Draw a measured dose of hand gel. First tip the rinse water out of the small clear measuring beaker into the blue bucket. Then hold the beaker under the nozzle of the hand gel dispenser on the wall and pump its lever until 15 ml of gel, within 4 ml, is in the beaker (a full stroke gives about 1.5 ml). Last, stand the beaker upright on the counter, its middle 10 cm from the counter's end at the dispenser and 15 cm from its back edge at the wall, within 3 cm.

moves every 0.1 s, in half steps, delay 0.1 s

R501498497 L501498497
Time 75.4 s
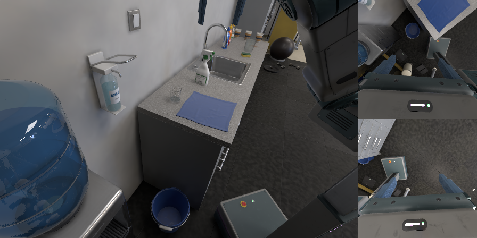C540 R775546486500600500595500531110e824524417 L533529402500600500595500531110e542495315

L482516509504500503500
L452542529511498508500
L428566548517498511500
R496496497 L416578559520498512500
L417582562520496512500
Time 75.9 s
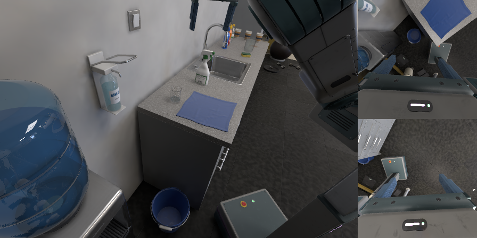C540 R776547486500600500595500531110e824524417 L525537408496600506595502532110e536501316

L422584562522496513500
L431582562522496513500
L438582563522496513500
L443582565522496513500
L448584565522496513500
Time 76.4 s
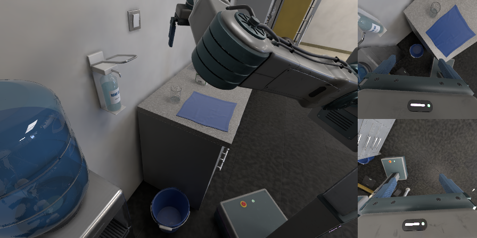C540 R775546486500600500595500531110e824524417 L509555422487597521593505535110e523523323

L453578562522496511500
L460568554519496511500e473620536
L468560548518496509500e483584529
L474558547517496507500e489574523
L475562549518496509500e493546517
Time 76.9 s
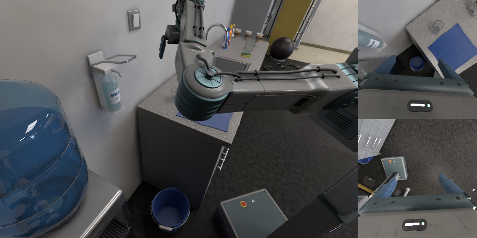C540 R775546486500600500595500531110e824524417 L500572435479591535592506539110e516548330

L479568551520496508500e497544515
L478574554521496510500
L482578557523496511500
L484580557523494511500
L488578556523494511500
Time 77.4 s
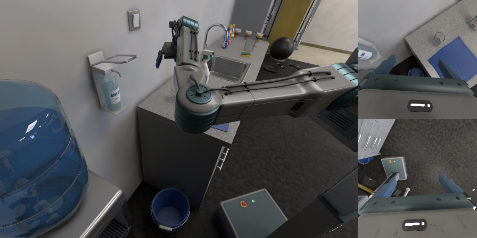C540 R775546486500600500595500531110e824524417 L495587447472584547590506542110e515561333

L494578555522494509500
L500574552522494509500
L508572550522494509500
L511570548522494509500
L515568546521494510500
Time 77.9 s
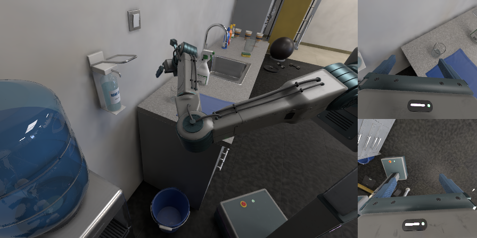C540 R775546486500600500595500531110e824524417 L494605459465573559588505547110e519587340

L518568545521494510500
L524566542521494510500
L529562539521492510500
L533560537520492508500
L538556535520494508500
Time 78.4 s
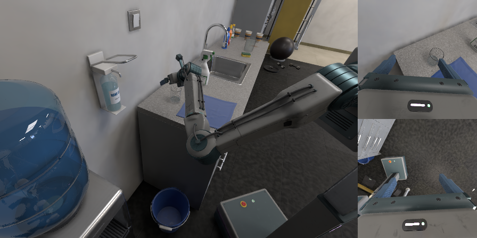C540 R775546486500600500595500531110e824524417 L498618468458562566586503552110e530610346

L541554533518494509500
L544552529518494509500
L548550527518494509500
L551546525518494509500
L555542524516494510500
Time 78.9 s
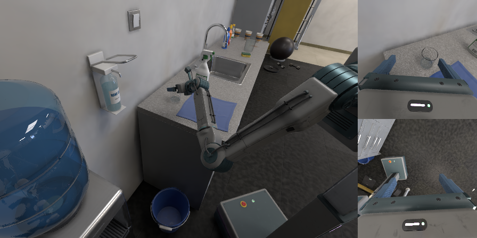C540 R775546486500600500595500531110e824524417 L506631476451550572583501556110e546630351

L558540522516492510500
L562536520516494510500
L557530516513494509500
L539516509
hold
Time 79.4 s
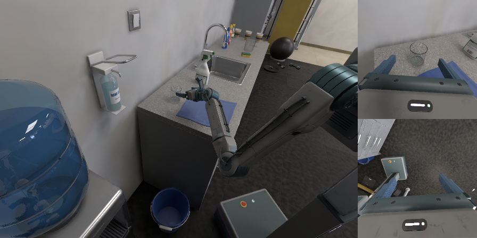C540 R775546486500600500595500531110e824524417 L520640481444536574580500560110e567644355

hold
hold
hold
hold
L498498496
L497496495
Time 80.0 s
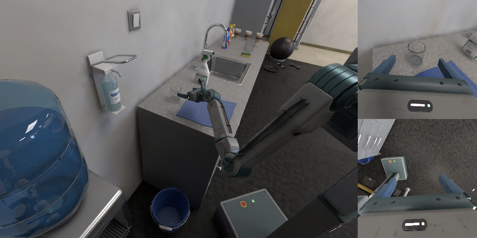C540 R775546486500600500595500531110e824524417 L521640482443536574580500561110e571646356

hold
hold
hold
hold
L494504505
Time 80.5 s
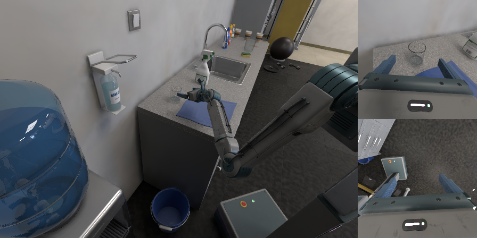C540 R775546486500600500595500531110e824524417 L521640481443536574580500561110e570646355

L485510514500500500493
L473518530
L465524541500500500488
L459526548
L459526548500500500491
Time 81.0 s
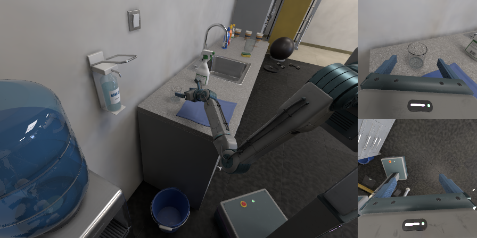C540 R775546486500600500595500531110e824524417 L516644487443536574580500561098e570646360

L462520544
L465514541
L469510536
L472508532502500499496
L474506529
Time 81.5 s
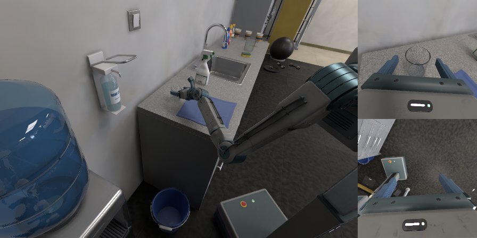C540 R775546486500600500595500531110e825524417 L508648497443536574580500561091e569644371

L479504524
L487502514
hold
hold
L499496498500500500494
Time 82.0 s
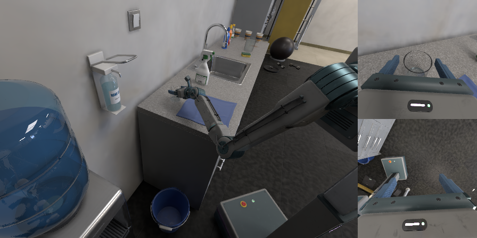C540 R775546486500600500595500531110e825524417 L505649501443535574580500561092e568643376

hold
L499498498
hold
L499498498500500500470
hold
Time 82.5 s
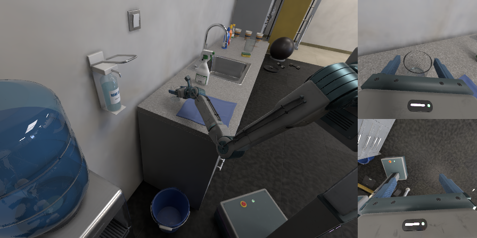C540 R775546486500600500595500531110e825524417 L505649501443536574580500561076e568643377

hold
hold
hold
hold
L502484495
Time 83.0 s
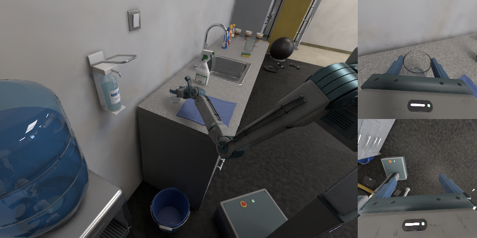C540 R775546486500600500595500531110e825524417 L505649501443536574580500561070e568643377

L503468489
L504446478499500503500
L502432461499498503500
L493434429497494508500
L485446400497490513500
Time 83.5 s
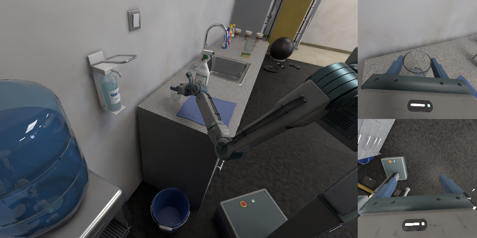C540 R775546486500600500595500531110e825524417 L506640497443536574579501561070e566642374

L476464378495486516500
L473476368493484517500
L471488364491482518500
L472496362489480519500
L473506363489480517500
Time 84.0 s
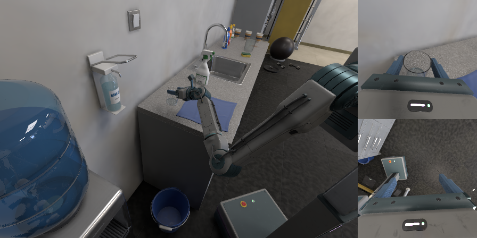C540 R775546486500600500595500531110e825524417 L501634471431532565571513569070e556637351

L477518363490480516500
L484532367491480513500
L488548371490482512500
L494564379490486507500
L499578388491490505500
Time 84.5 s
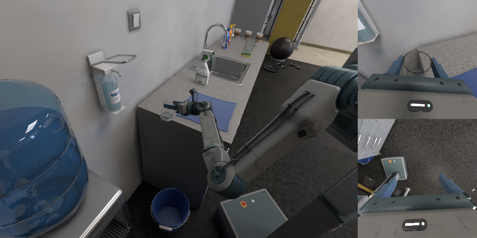C540 R775546486500600500595500531110e824524417 L497641443420529552559526576070e549625326

L504590399494492501500
L508596406494494496500
L512604413495496494500
L514606417496496493500
L515610420495496491500
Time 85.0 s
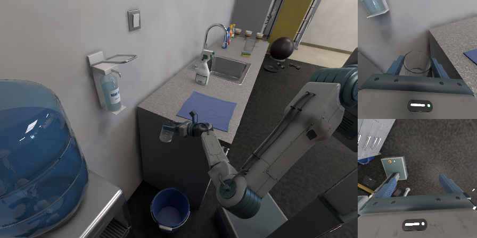C540 R775546486500600500595500531110e824524417 L498661422418532547556529578070e553620310

L517610424495498491500
L520612425495498489500
L521612426495498491500
L523612427495498489500
L524612429495500489500
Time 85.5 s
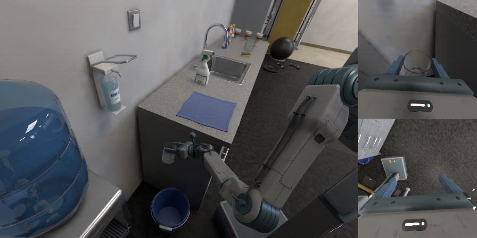C540 R775546486500600500595500531110e824523417 L502686406419539544556528578070e564624303

L523614430495500489500
L522614428494500492500
L523614430491500491500
L523614430489498492500
L523614430488498490500
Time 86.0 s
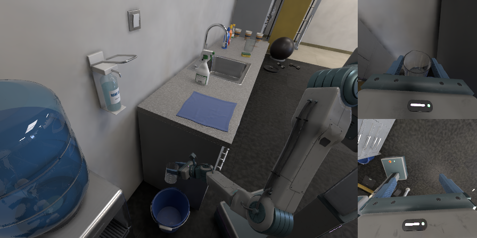C540 R775546486500600500595500531110e824524417 L507711391422546542558528577070e576630302

L522612428487498491500
L521604431485500492500
L519594436486500494500
L515574450488500495500
L510550466491498496500
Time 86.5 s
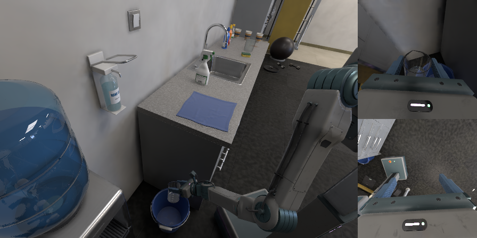C540 R775546486500600500595500531110e824524417 L511734376425554537559532574070e584636306

L506526481
hold
hold
hold
hold
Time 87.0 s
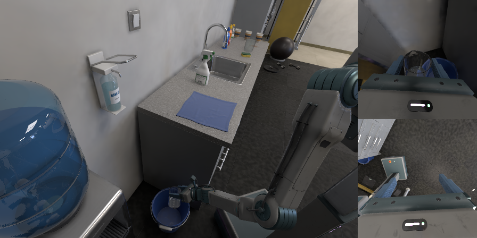C540 R775546486500600500595500531110e824524417 L512739373425557534559533573070e586638308

hold
hold
L500500500
hold
hold
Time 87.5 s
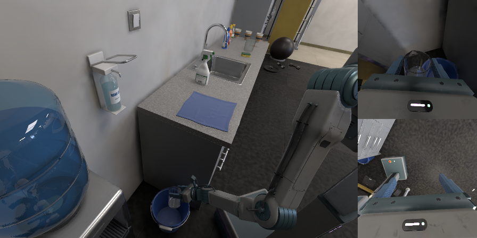C540 R775546486500600500595500531110e824524417 L512739373425557534559533573070e586638308

hold
hold
R499504498e501508502 L499502498
R499512498e501518502 L499512498e500514500
R499524498e500530500 L500524500e499526498
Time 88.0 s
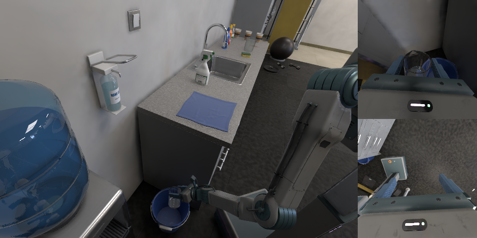C540 R775547486500600500595500531110e824524417 L512740373425557534559533573070e586638308

R501536497e500540500 L500536500e499540498
R501548497e501554502 L500548500e500550500
R500558496e505572509 L499558498e501556506
R498562496e504580512 L501562497e502558508
R499558498e504570507 L502558499e503556505
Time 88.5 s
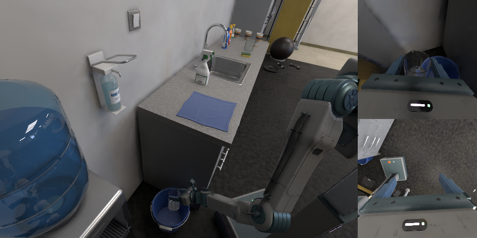C540 R775557486500600500595500531110e825534418 L512750374425557534559533573070e586647309

R500552500e501556502 L502552499e501554502
R501548497e500554500 L499550498e500552500
R500550496e501556502 L499552498e500552500
R498552496e501558502 L499554498e500554500
R499550498e499548498 L500550500e499552498
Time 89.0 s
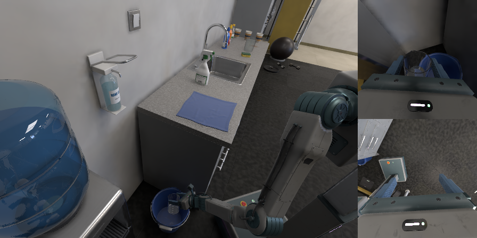C540 R775568486500600500595500531110e825548419 L512761374425557534559533573070e587659310

R499550498e499550498 L502550499e499552498
R501550497e500554500 L501550497e500552500
R501548497e500550500 L501550497e499550498
R499548498e500550500 L499550498e500550500
R499546498e499544498 L500546500e499548498
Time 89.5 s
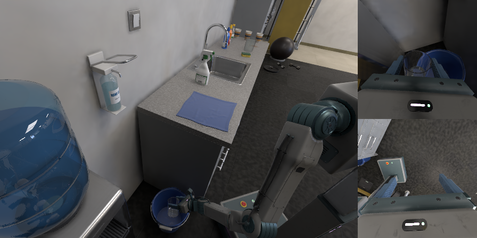C540 R775580486500600500595500531110e825560420 L512773373425557534559533573070e587670310

R499546498e499548498 L500548500e499548498
R499546498e499546498 L500546500e498548496
R501548497e500550500 L499548498e499550498
R501550497e500554500 L499550498e500552500
R501550497e500552500 L499550498e499552498
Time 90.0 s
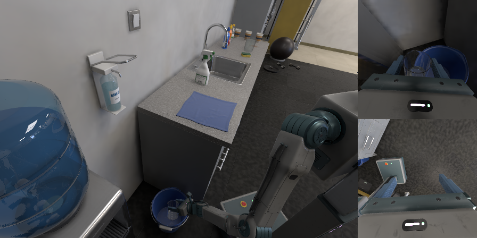C540 R775591486500600500595500531110e825570419 L512784374425557534559533573070e587681310

R499548498e499550498 L500550500e499552498
R499544498e497540495 L500546500e500548496
R499536498e495522487 L500538500e497544490
R499526498e495510487 L499526498e496532488
hold
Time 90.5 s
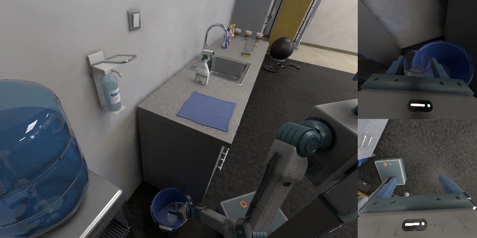C540 R775601486500600500595500531110e825580419 L512794374425557534559533573070e586692309

L499504498
hold
hold
hold
hold
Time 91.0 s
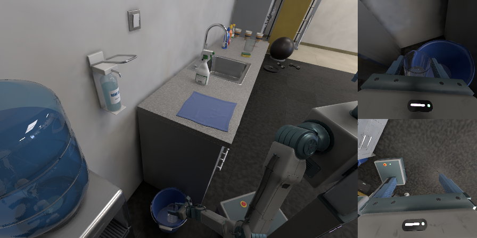C540 R775602486500600500595500531110e824579417 L512796373425557534559533573070e586694308

L498498501496504500500
L496498502488508499500
L493498504478514500500
L489498505470518502500
L488496506465522502500
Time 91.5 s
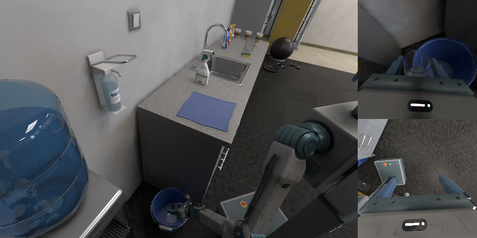C540 R775602486500600500595500531110e824580417 L511795374427560533563539567070e585694308

L488496506462522504500
L488496506460522505500
L488496508460522505500
L489496510461522507500
L489496510460522509500
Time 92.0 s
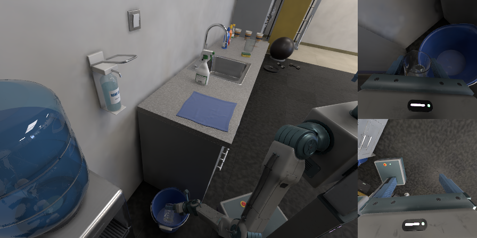C540 R775602486500600500595500531110e824580417 L509795376430566527570557542070e582693309

L491496509461520511500
L492496511459518512500
L492496511459518512500
L493498513460518514500
L495498512461516516500
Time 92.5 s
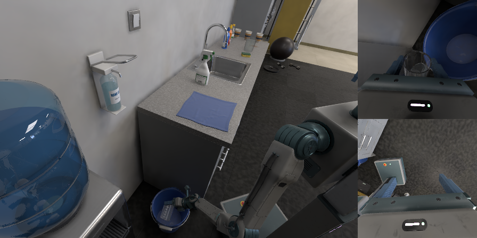C540 R775602486500600500595500531110e824580417 L507794378428567517569571511070e581695313

L497498513461514516500
L498500510460514518500
L499500512460512518500
L499500512458510519500
L502502513459508521500
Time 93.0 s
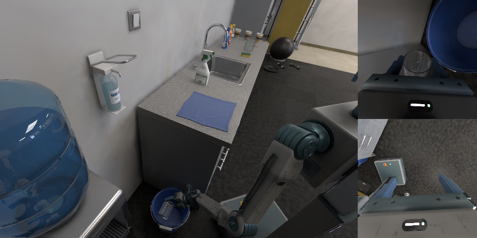C540 R775603486500600500595500531110e824580417 L506795381421561506559579482070e584699320

L504502512459506521500
L505504511461504520500
L504504512461502520500
L505504511463502519500
L505502509469500518500
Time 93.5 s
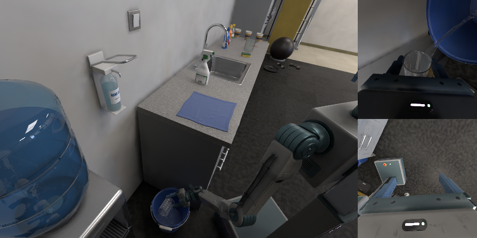C540 R775603486500600500595500531110e824580417 L507796383413548492546577456070e589705332

L505502504476500515500
hold
hold
L500498500498500501500
L500498500
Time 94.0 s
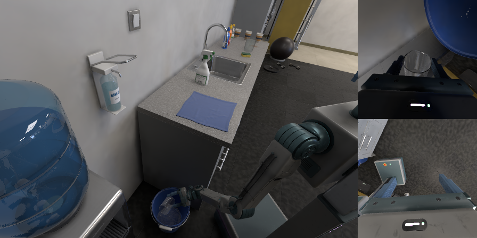C540 R775603486500600500595500531110e824580417 L507796384409539486540573445070e591708341

hold
hold
hold
hold
hold
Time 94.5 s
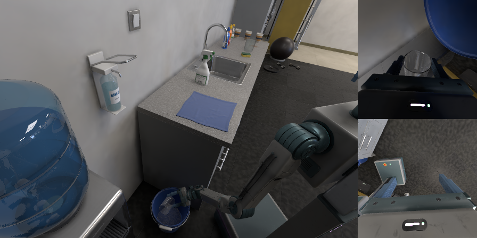C540 R775603486500600500595500531110e824580417 L507796384409539486540573445069e591708342

hold
hold
hold
hold
hold
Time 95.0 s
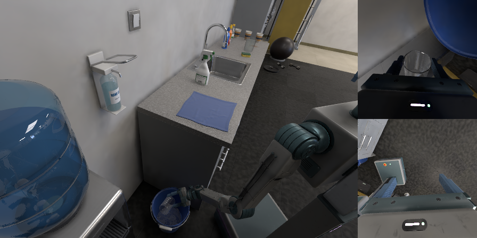C540 R775603486500600500595500531110e824580417 L507796384409539486540573445069e591708341

hold
hold
hold
hold
hold
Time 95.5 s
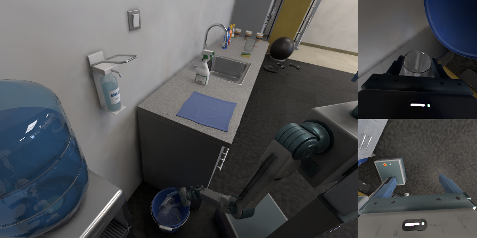C540 R775603486500600500595500531110e824580417 L507796384409539486540573445069e591708341

hold
L498492501506498499500
L496484502515496499500
L493474504528492497500
L491466505537490497500
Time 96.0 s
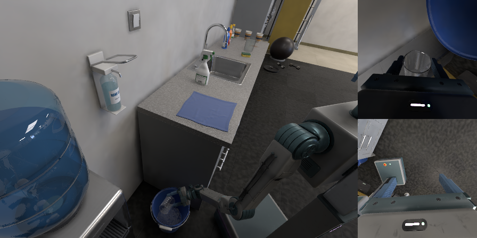C540 R775603486500600500595500531110e824580417 L507795385410541487541576450069e591707340

L488460508543490496500
L488458508544488498500
L487454509546488497500
L489452510546488497500
L487448509545488495500
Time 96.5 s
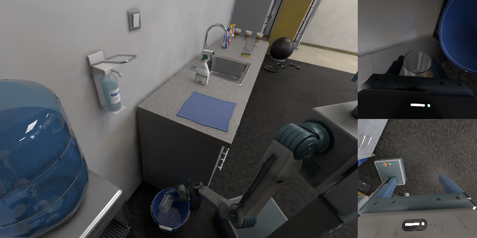C540 R775603486500600500595500531110e824580417 L505788386411546492546585477069e588704330

L489446510546488494500
L488442511546488494500
L488438513545486495500
L487434514545486495500
L487430514545484495500
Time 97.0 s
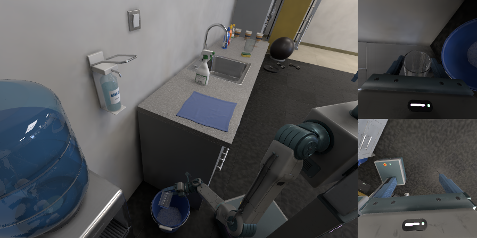C540 R775603486500600500595500531110e824580417 L502774389414551502551585515069e582699320

L487426514545484495500
L486422512545484495500
L483416511545484495500
L481412512545482495500
L480406513542480494500
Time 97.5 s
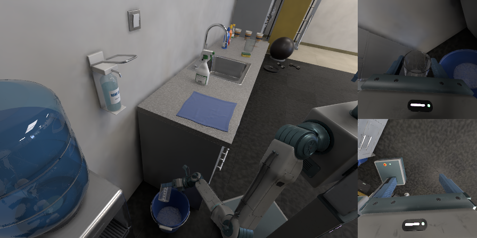C540 R775603486500600500595500531110e824580417 L499758392416553509550572548070e573690311

L478402514542478494500
L476396515540476495500
L476390515538476496500
L476388515537476497500
L478394514532478497500
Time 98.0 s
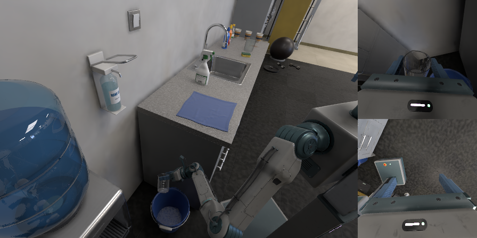C540 R775603486500600500595500531110e824580417 L494736395416553511542550576070e556676306

L484414513526482498500
L489438510517486498500
L496464505
L498482501
hold
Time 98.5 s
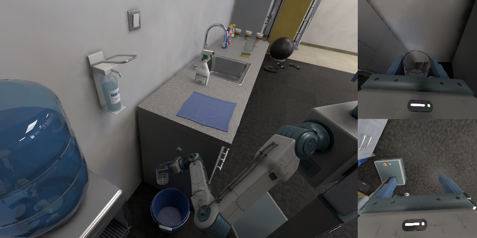C540 R775603486500600500595500531110e824580417 L491721398416553510533537586069e542661308

hold
hold
L499496498
L496492502502498499500
L489482505504496500500
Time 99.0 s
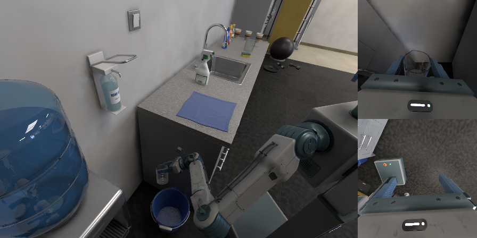C540 R775602486500600500595500531110e824580417 L491721398416553510533537587069e541660308

L481470512506494499500
L472456516511490499500
R501498497 L466442522513488498500
L461428525515484499500
L458414528515482499500
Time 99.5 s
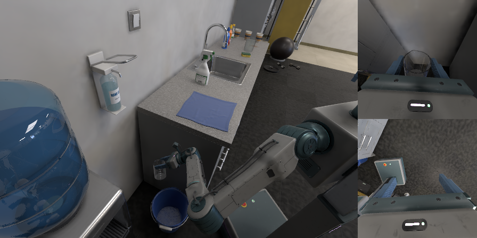C540 R775602486500600500595500531110e824580417 L486713401416553508528531591070e535654311

L457402531518480500500
L459390530518478500500
L462380531519476502500
L468372530519474502500
L473366527520474503500e457366560
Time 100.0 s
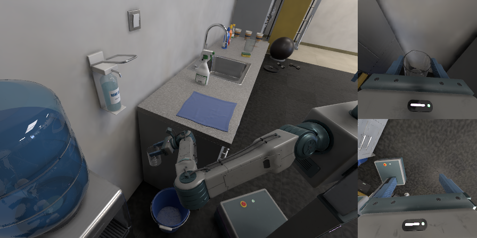C540 R775602486500600500595500531110e824580418 L478694407415553502515520597070e522633321

L481362523519472506500e468358557
L488362520517472507500e476358555
L497366515517472507500e489366553
L503372510515474508500e499372550
L507380505513474509500e504378543
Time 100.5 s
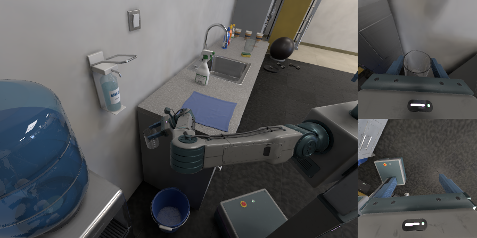C540 R775602486500600500595500531110e824580417 L474663413414550490492505600069e515604334

L511392503512476510500
L513406503511480508500
L513422500508484507500
L513438498507488505500
L509456495505490504500
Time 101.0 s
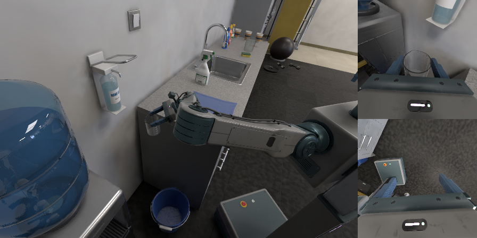C540 R775603486500600500595500531110e824580417 L476642414413546481476496597069e517582341

L505474497
hold
hold
L501498497501500502500
hold
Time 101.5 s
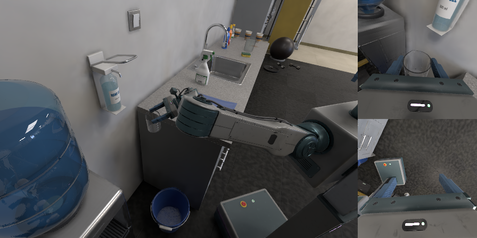C540 R775602486500600500595500531110e824580417 L477638414414545479473494596069e519576343

hold
L500484500499496498500
L498468505498492496500
L495440512498482492500
L494418519496476488500
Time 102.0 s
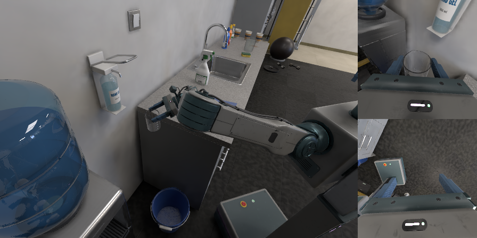C540 R775602486500600500595500531110e824580417 L476635415415546476470495595069e520572346

L496398527496468484500
L499388534497462481500
L504386538501460479500
L503390541502460479500
L485396537506462477500
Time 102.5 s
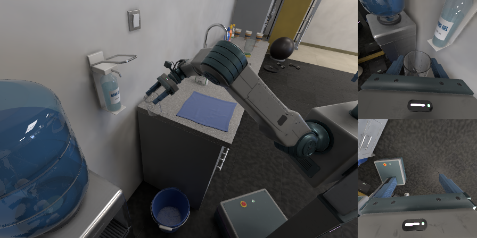C540 R775603486500600500595500531110e824580417 L475614421430555454446502584070e534546365

L462402531509466478500
L438414518509472482500
L428430508510478488500
L435448500508484494500
L451464496505490497500
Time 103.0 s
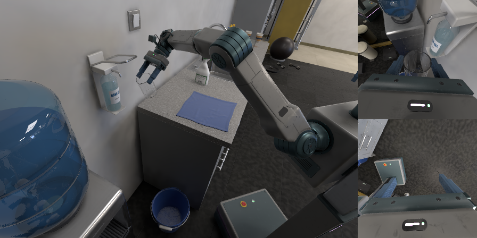C540 R775603486500600500595500531110e825580417 L465595427451567444429507570069e541541382

L473478496
L489488497500498500500
hold
hold
hold
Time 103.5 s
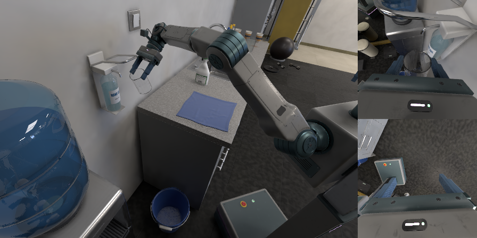C540 R775602486500600500595500531110e825580417 L460592427454568444427506568069e540544386

L501498497
hold
hold
L503496496
hold
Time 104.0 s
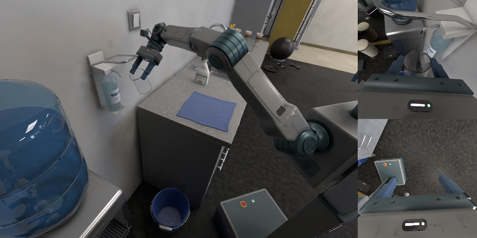C540 R775602486500600500595500531110e825580417 L460592427454568444427507568069e540544386

hold
hold
L491500491498500501500
L478502484496500502500
L467502474491500505500
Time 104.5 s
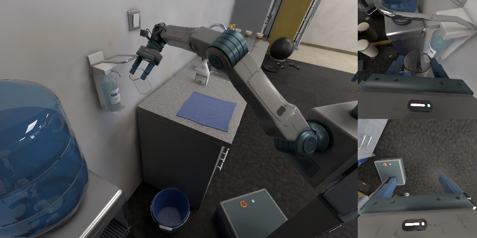C540 R775602486500600500595500531110e825580417 L460592426454568443427507568069e540544386

L461500464488500508500
L460494457488500511500
L462486457489500510500
L472474463497500504500
L483466471506500495500
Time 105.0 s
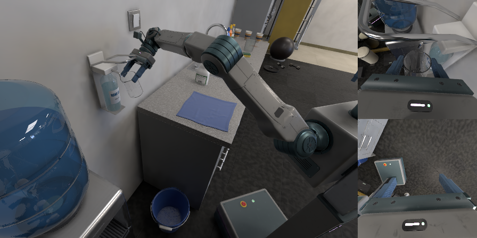C540 R775602486500600500595500531110e825580417 L451592419450561438426508567069e537547384

L493468477512500492500
L497478481512500489500
L498488487510500493500
hold
hold
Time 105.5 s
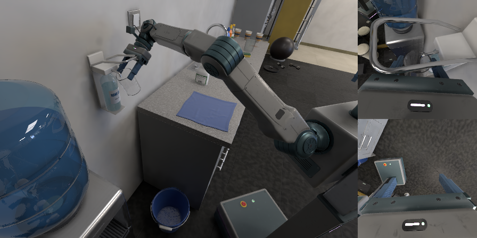C540 R775602486500600500595500531110e825580417 L450587415454568443427507568069e536547379

L502500499
L504520494
L505540488
L506556486
L506558486
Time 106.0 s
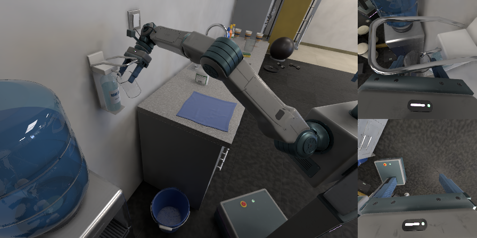C540 R775603486500600500595500531110e824580417 L450590415454568443427507568069e535547378

L503544489
L498522492
L495490496
L491466500
L490446503
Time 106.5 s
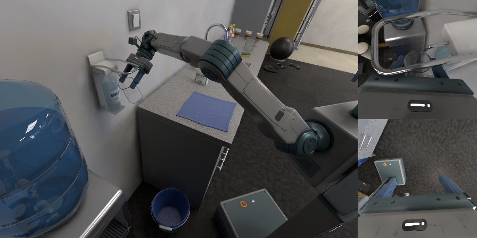C540 R775603486500600500595500531110e825580417 L451596414454567442427507568070e534549376

L491442505
L495458503
L497480499
L501512493
L503538487
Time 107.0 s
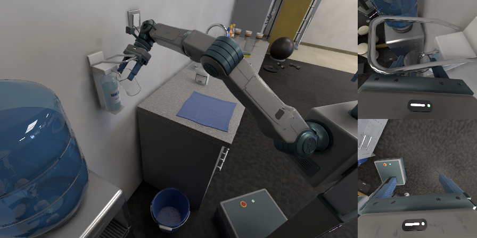C540 R775602486500600500595500531110e824580417 L450588415454568443427507568070e536547379

L506556486
L504558487
L502544490
L498522492
L495490496
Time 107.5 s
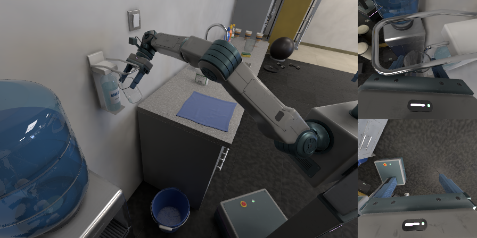C540 R775603486500600500595500531110e825580417 L451596414453567442427507568070e534549376

L490468498
L490446503
L491442505
L493458504
L497480499
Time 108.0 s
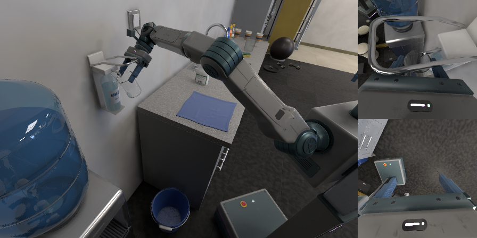C540 R775603486500600500595500531110e824580417 L450590415454568443427507568070e535547378

L501512493
L503538489
L506556486
L504560487
L502544490
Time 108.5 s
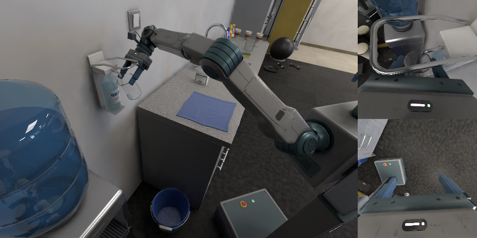C540 R775603486500600500595500531110e825580417 L451593414453567442427507568070e534548377

L498522492
L495490496
L490466498
L490446503
L491442505
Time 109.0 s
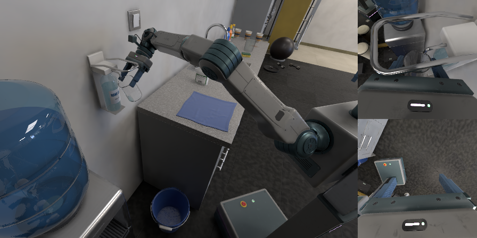C540 R775603486500600500595500531110e825580417 L451593414454567442427507568070e534548376

L495458503
L497480499
L501512493
L503538489
L506556486
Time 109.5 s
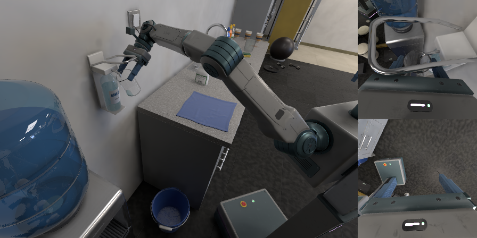C540 R775602486500600500595500531110e824580417 L450589415454568443427507568070e536547379

L504560487
L502546490
L498522492
L495490496
L490466498
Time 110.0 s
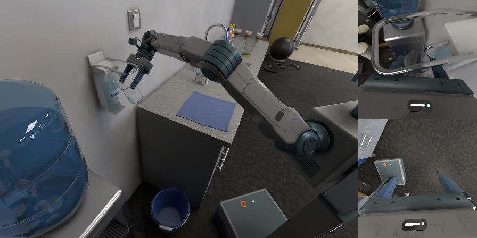C540 R775603486500600500595500531110e825580417 L451597414454567443427507568070e533549376

L490446503
L491442505
L493458504
L497480499
L501514493
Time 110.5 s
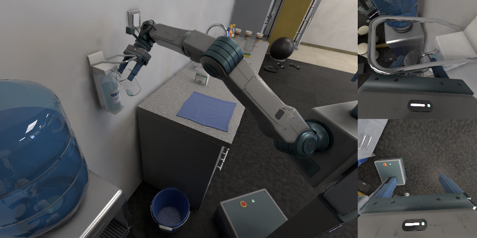C540 R775603486500600500595500531110e824580417 L450588415454568443427507568070e536547379

L505540488
L506556486
L504558487
L502544490
hold
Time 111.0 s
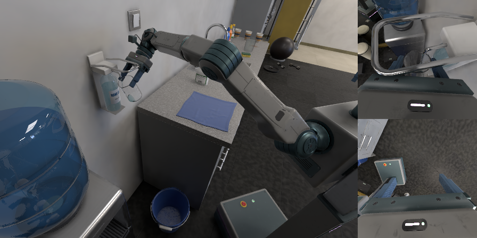C540 R775603486500600500595500531110e825580417 L451596414453567442427507568070e534548376

hold
hold
hold
hold
hold
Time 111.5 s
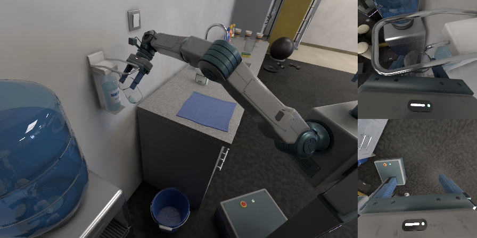C540 R775603486500600500595500531110e825580417 L451597414454568442427508568070e533549376

hold
hold
hold
hold
hold
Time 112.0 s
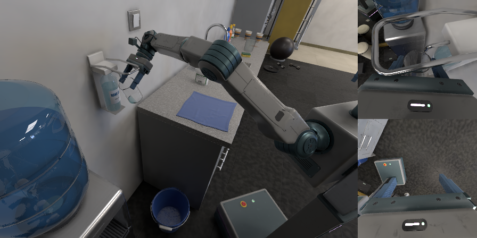C540 R775603486500600500595500531110e825580417 L451597414454568442427508568070e533549376

hold
hold
hold
L493488495
L490466498
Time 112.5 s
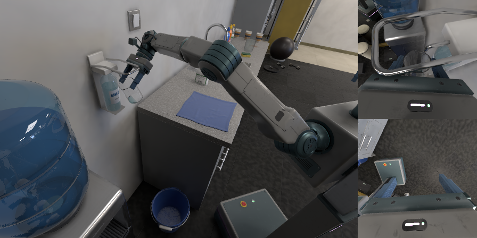C540 R775603486500600500595500531110e825580417 L451597414454568442427508568070e533549376

L488446504
L491442505
L495458503
L497480499
L501512493
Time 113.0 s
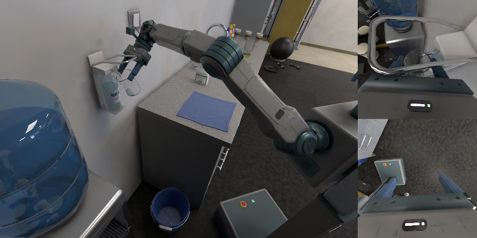C540 R775602486500600500595500531110e824580417 L450588415454568443427507568070e536547379

L503538489
L506556486
L504560487
L502544490
L498522492
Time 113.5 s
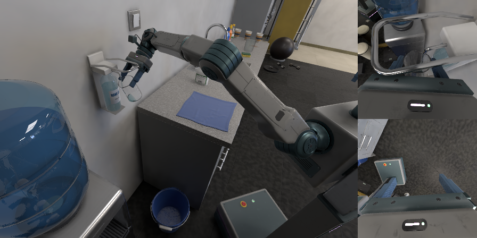C540 R775603486500600500595500531110e825580417 L451596414453567442427507568070e534548376

L495490496
L490468498
L490446503
L491442505
L493458504
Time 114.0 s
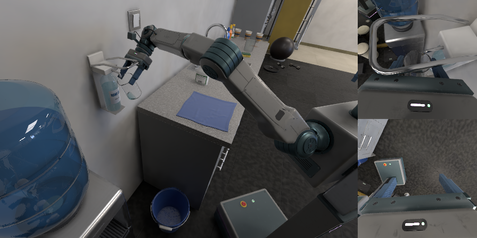C540 R775603486500600500595500531110e824580417 L450591415454568443427507568070e535548377

L497480499
L501512493
L505538488
L506556486
L504560487
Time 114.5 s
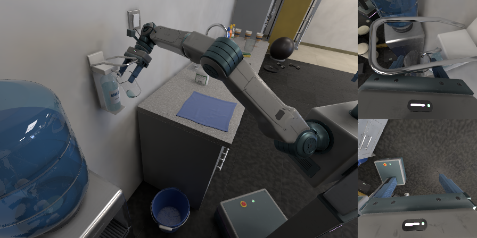C540 R775603486500600500595500531110e825580417 L450591414453567443427507568070e535547378

L502544490
L498522492
L495490496
L491468500
L490448503
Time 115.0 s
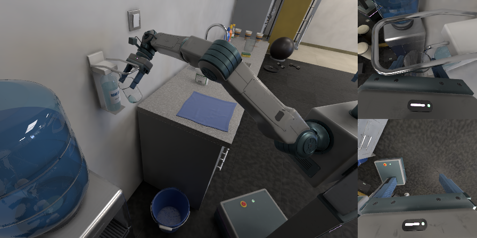C540 R775603486500600500595500531110e825580417 L451596414454567442427507568070e534549376

L491442505
L493456504
L497480499
L501512493
L505538488
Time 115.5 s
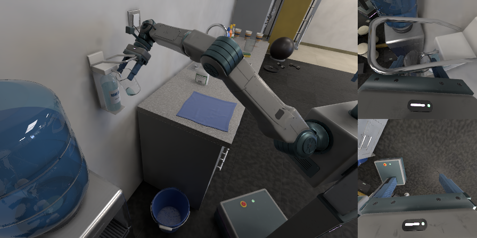C540 R775602486500600500595500531110e824580417 L450587415454568443427507568070e536547379

L506556486
L504560487
L502544490
L498522492
L495490496
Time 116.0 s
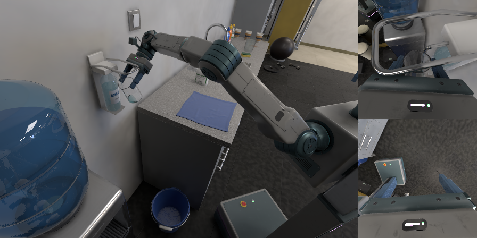C540 R775603486500600500595500531110e825580417 L451597414453567442427507568070e534549376

L491468500
L490446503
L491442505
L495458503
L497480499
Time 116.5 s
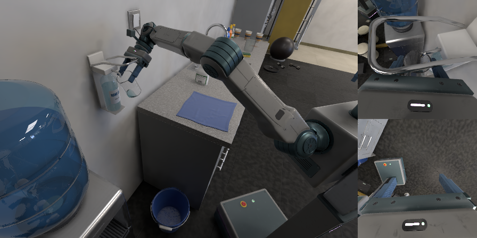C540 R775603486500600500595500531110e824580417 L450589415454568443427507568070e535547378

L501512493
L503538489
L506556486
L504560487
L502544490
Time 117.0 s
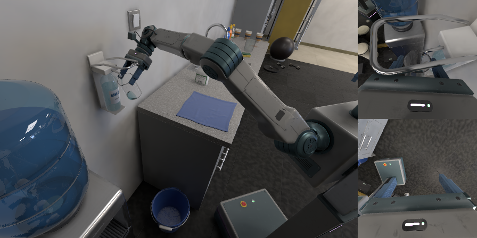C540 R775603486500600500595500531110e825580417 L451593414453567442427507568070e534548377

L498522492
L495490496
L490466498
L490446503
L491442505
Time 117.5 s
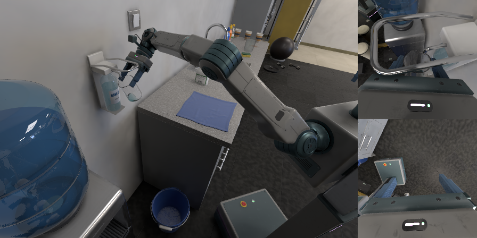C540 R775603486500600500595500531110e825580417 L451595414454567442427507568070e534548376

L495458503
L497480499
L501512493
L503538489
L506556486
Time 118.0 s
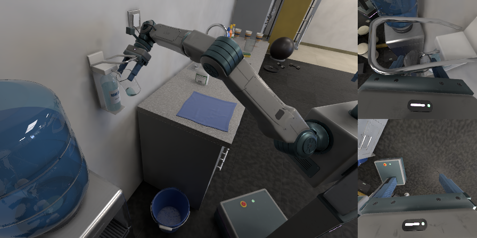C540 R775602486500600500595500531110e824580417 L450589415454568443427507568070e536547379

L504560487
L502546490
L498522492
L495490496
L490466498
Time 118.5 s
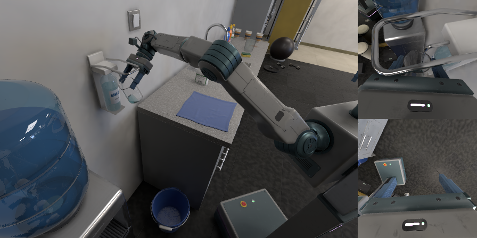C540 R775603486500600500595500531110e825580417 L451597414454567443427507568070e533549376

L490446503
L491442505
L493458504
L497480499
L501512493
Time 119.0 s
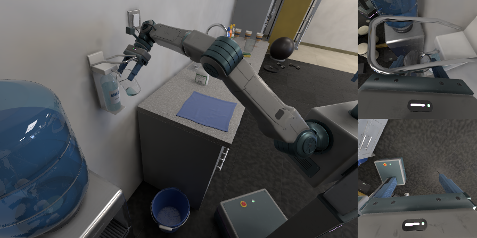C540 R775602486500600500595500531110e824580417 L450587415454568443427507568070e536547379

L505540488
L506556486
L504560487
L502544490
hold
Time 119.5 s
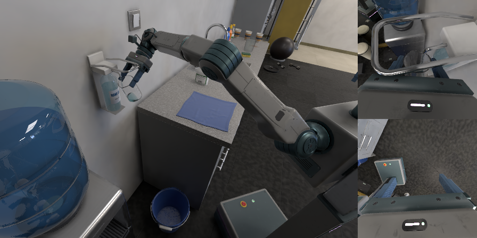C540 R775603486500600500595500531110e825580417 L451596414453567442427507568070e534548376

hold
hold
hold
hold
hold
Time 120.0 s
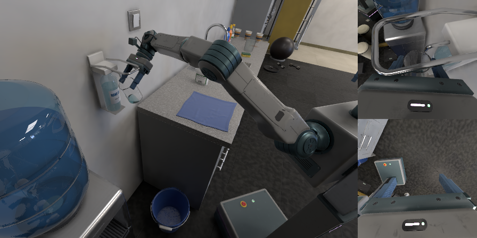C540 R775603486500600500595500531110e825580417 L451597414454568442427508568070e533549376

hold
hold
hold
hold
hold
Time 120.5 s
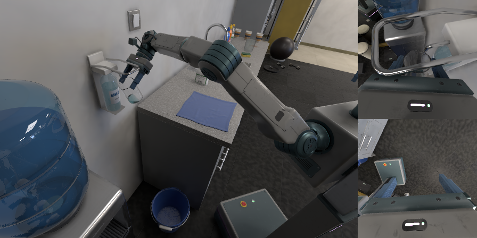C540 R775603486500600500595500531110e825580417 L451597414454568442427508568070e533549376

hold
hold
L502504504
L509498518
L523488540
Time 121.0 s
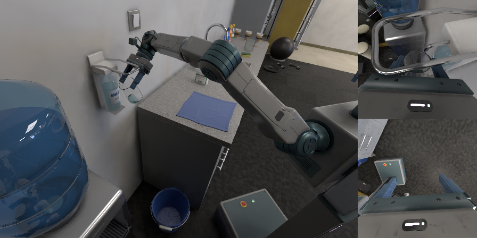C540 R775603486500600500595500531110e825580417 L452597414454568443427507568070e534549376

L535480559501502502500
L544484572500512504500
L546494577502522508500
L542512568501532511500
L534528557502540513500
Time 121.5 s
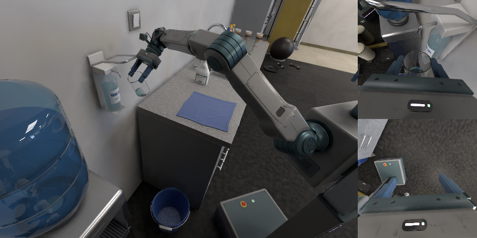C540 R775603486500600500595500531110e824580417 L459595428447566447432505573070e539545384

L526538550502544513500
L523542549503544514500
L523540549501544515500
L524540551501544515500
L526538552500546513500
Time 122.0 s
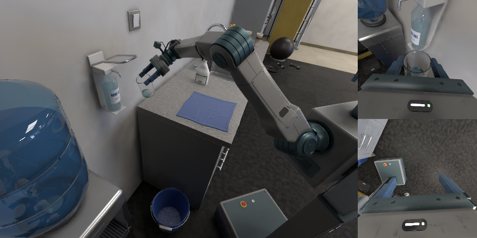C540 R775602486500600500595500531110e825580417 L465604440426559468459498591070e542540381

L526540552500546513500
L526542552500546513500
L526542552502544513500
L526542552501544511500
L529542553501546511500
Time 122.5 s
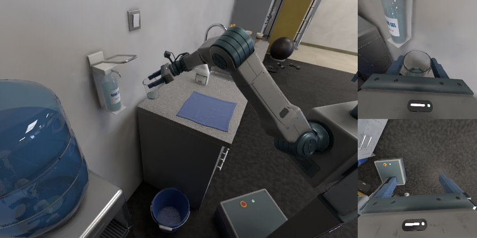C540 R775602486500600500595500531110e825580417 L470613452414551495492495600070e541541379

L532542553501546511500
L534542552501546511500
L535540552502546508500
L535540552502548508500
L535540552502548508500
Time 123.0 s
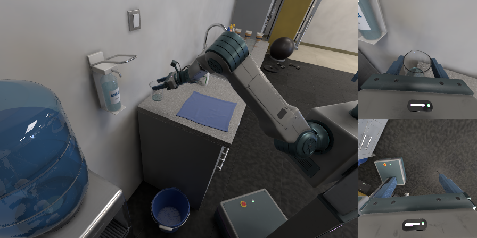C540 R775602486500600500595500531110e824580417 L477623464414544525526496596070e538544379

L535540552502546508500
L537540551502546508500
L538540552502546508500
L539542550499548507500
L537546546499546507500
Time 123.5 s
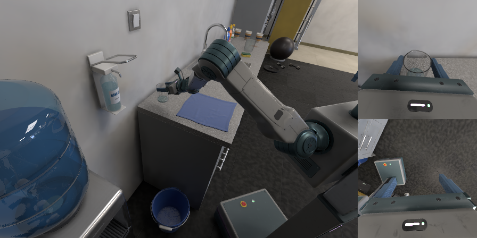C540 R775602486500600500595500531110e825580417 L485632476426539554558497581070e534549379

L533554537498540505500
L526558529500530504500
L515554517499518503500
L506546508
L503536501
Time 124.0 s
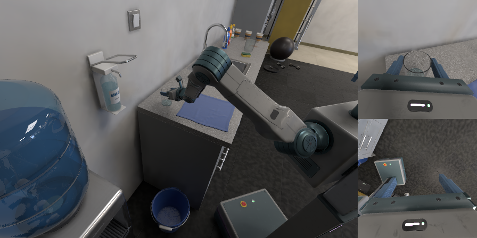C540 R775602486500600500595500531110e825580417 L491644483440538570576500565070e531556383

L501530497
L501518497
hold
hold
hold
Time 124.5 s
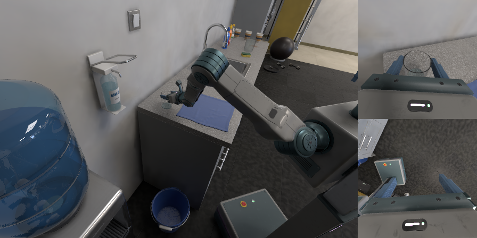C540 R775602486500600500595500531110e825580417 L491649484440537571576500565070e530559387

hold
L499500498499500498522
hold
hold
hold
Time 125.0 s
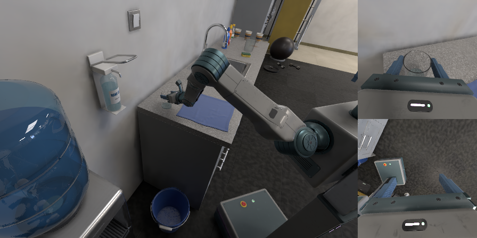C540 R775602486500600500595500531110e825580417 L491649484440537570576500565070e530559387

hold
hold
hold
hold
L503496492501500502503
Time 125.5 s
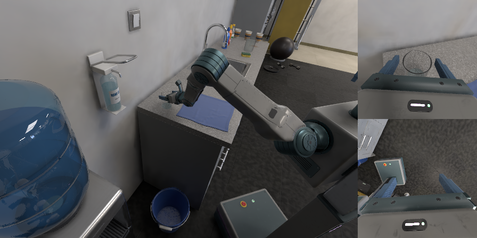C540 R775602486500600500595500531110e824580417 L491649484440538570576500565092e530559387

L511492486
L519482475500500500506
L530468462
L538454451502500499503
L542438447
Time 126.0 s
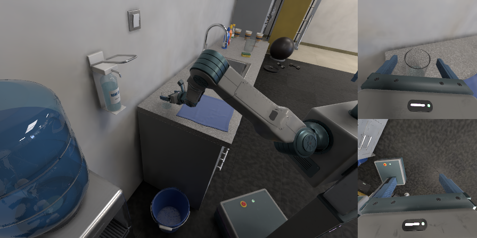C540 R775603486500600500595500531110e824580417 L495646479440538570576500565104e529558382

L540430450
L533426459
L525436469
L519450479
L512466487
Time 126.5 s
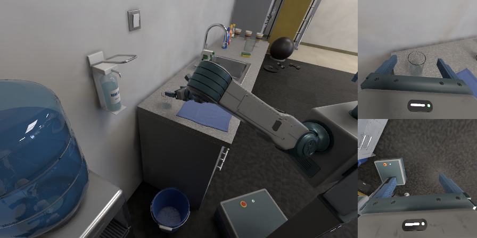C540 R775602486500600500595500531110e824580417 L503632470440537571576500565104e526558361

hold
hold
hold
hold
hold
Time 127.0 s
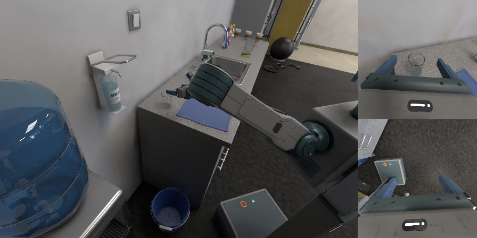C540 R775602486500600500595500531110e824580417 L503629469440537571576500565104e526558356

hold
L498496496
hold
hold
hold
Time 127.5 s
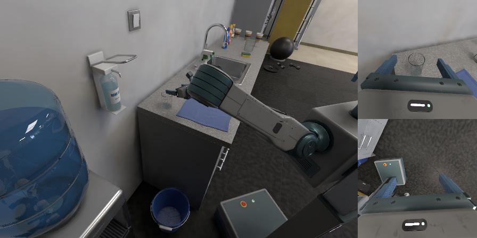C540 R775603486500600500595500531110e824580417 L503629469440537571576500565104e526558356

hold
hold
hold
hold
hold
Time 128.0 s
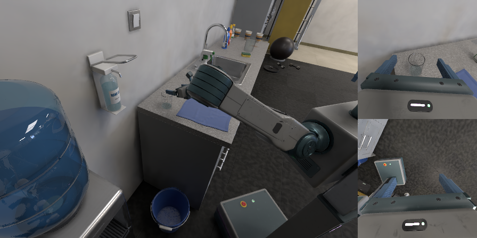C540 R775602486500600500595500531110e824580417 L503629469440537571576500565104e526558356

hold
hold
hold
hold
hold
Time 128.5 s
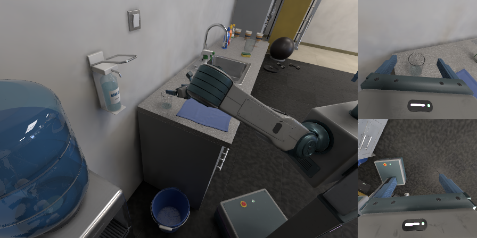C540 R775602486500600500595500531110e824580417 L503629469440537571576500565104e526558356

hold
hold
hold
hold
hold
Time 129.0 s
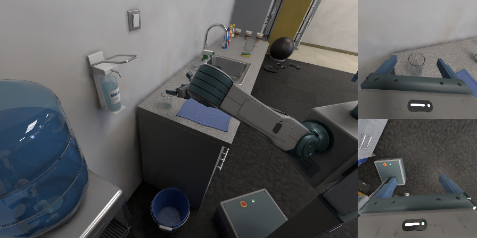C540 R775602486500600500595500531110e824580417 L503629469440537571576500565104e526558356

done
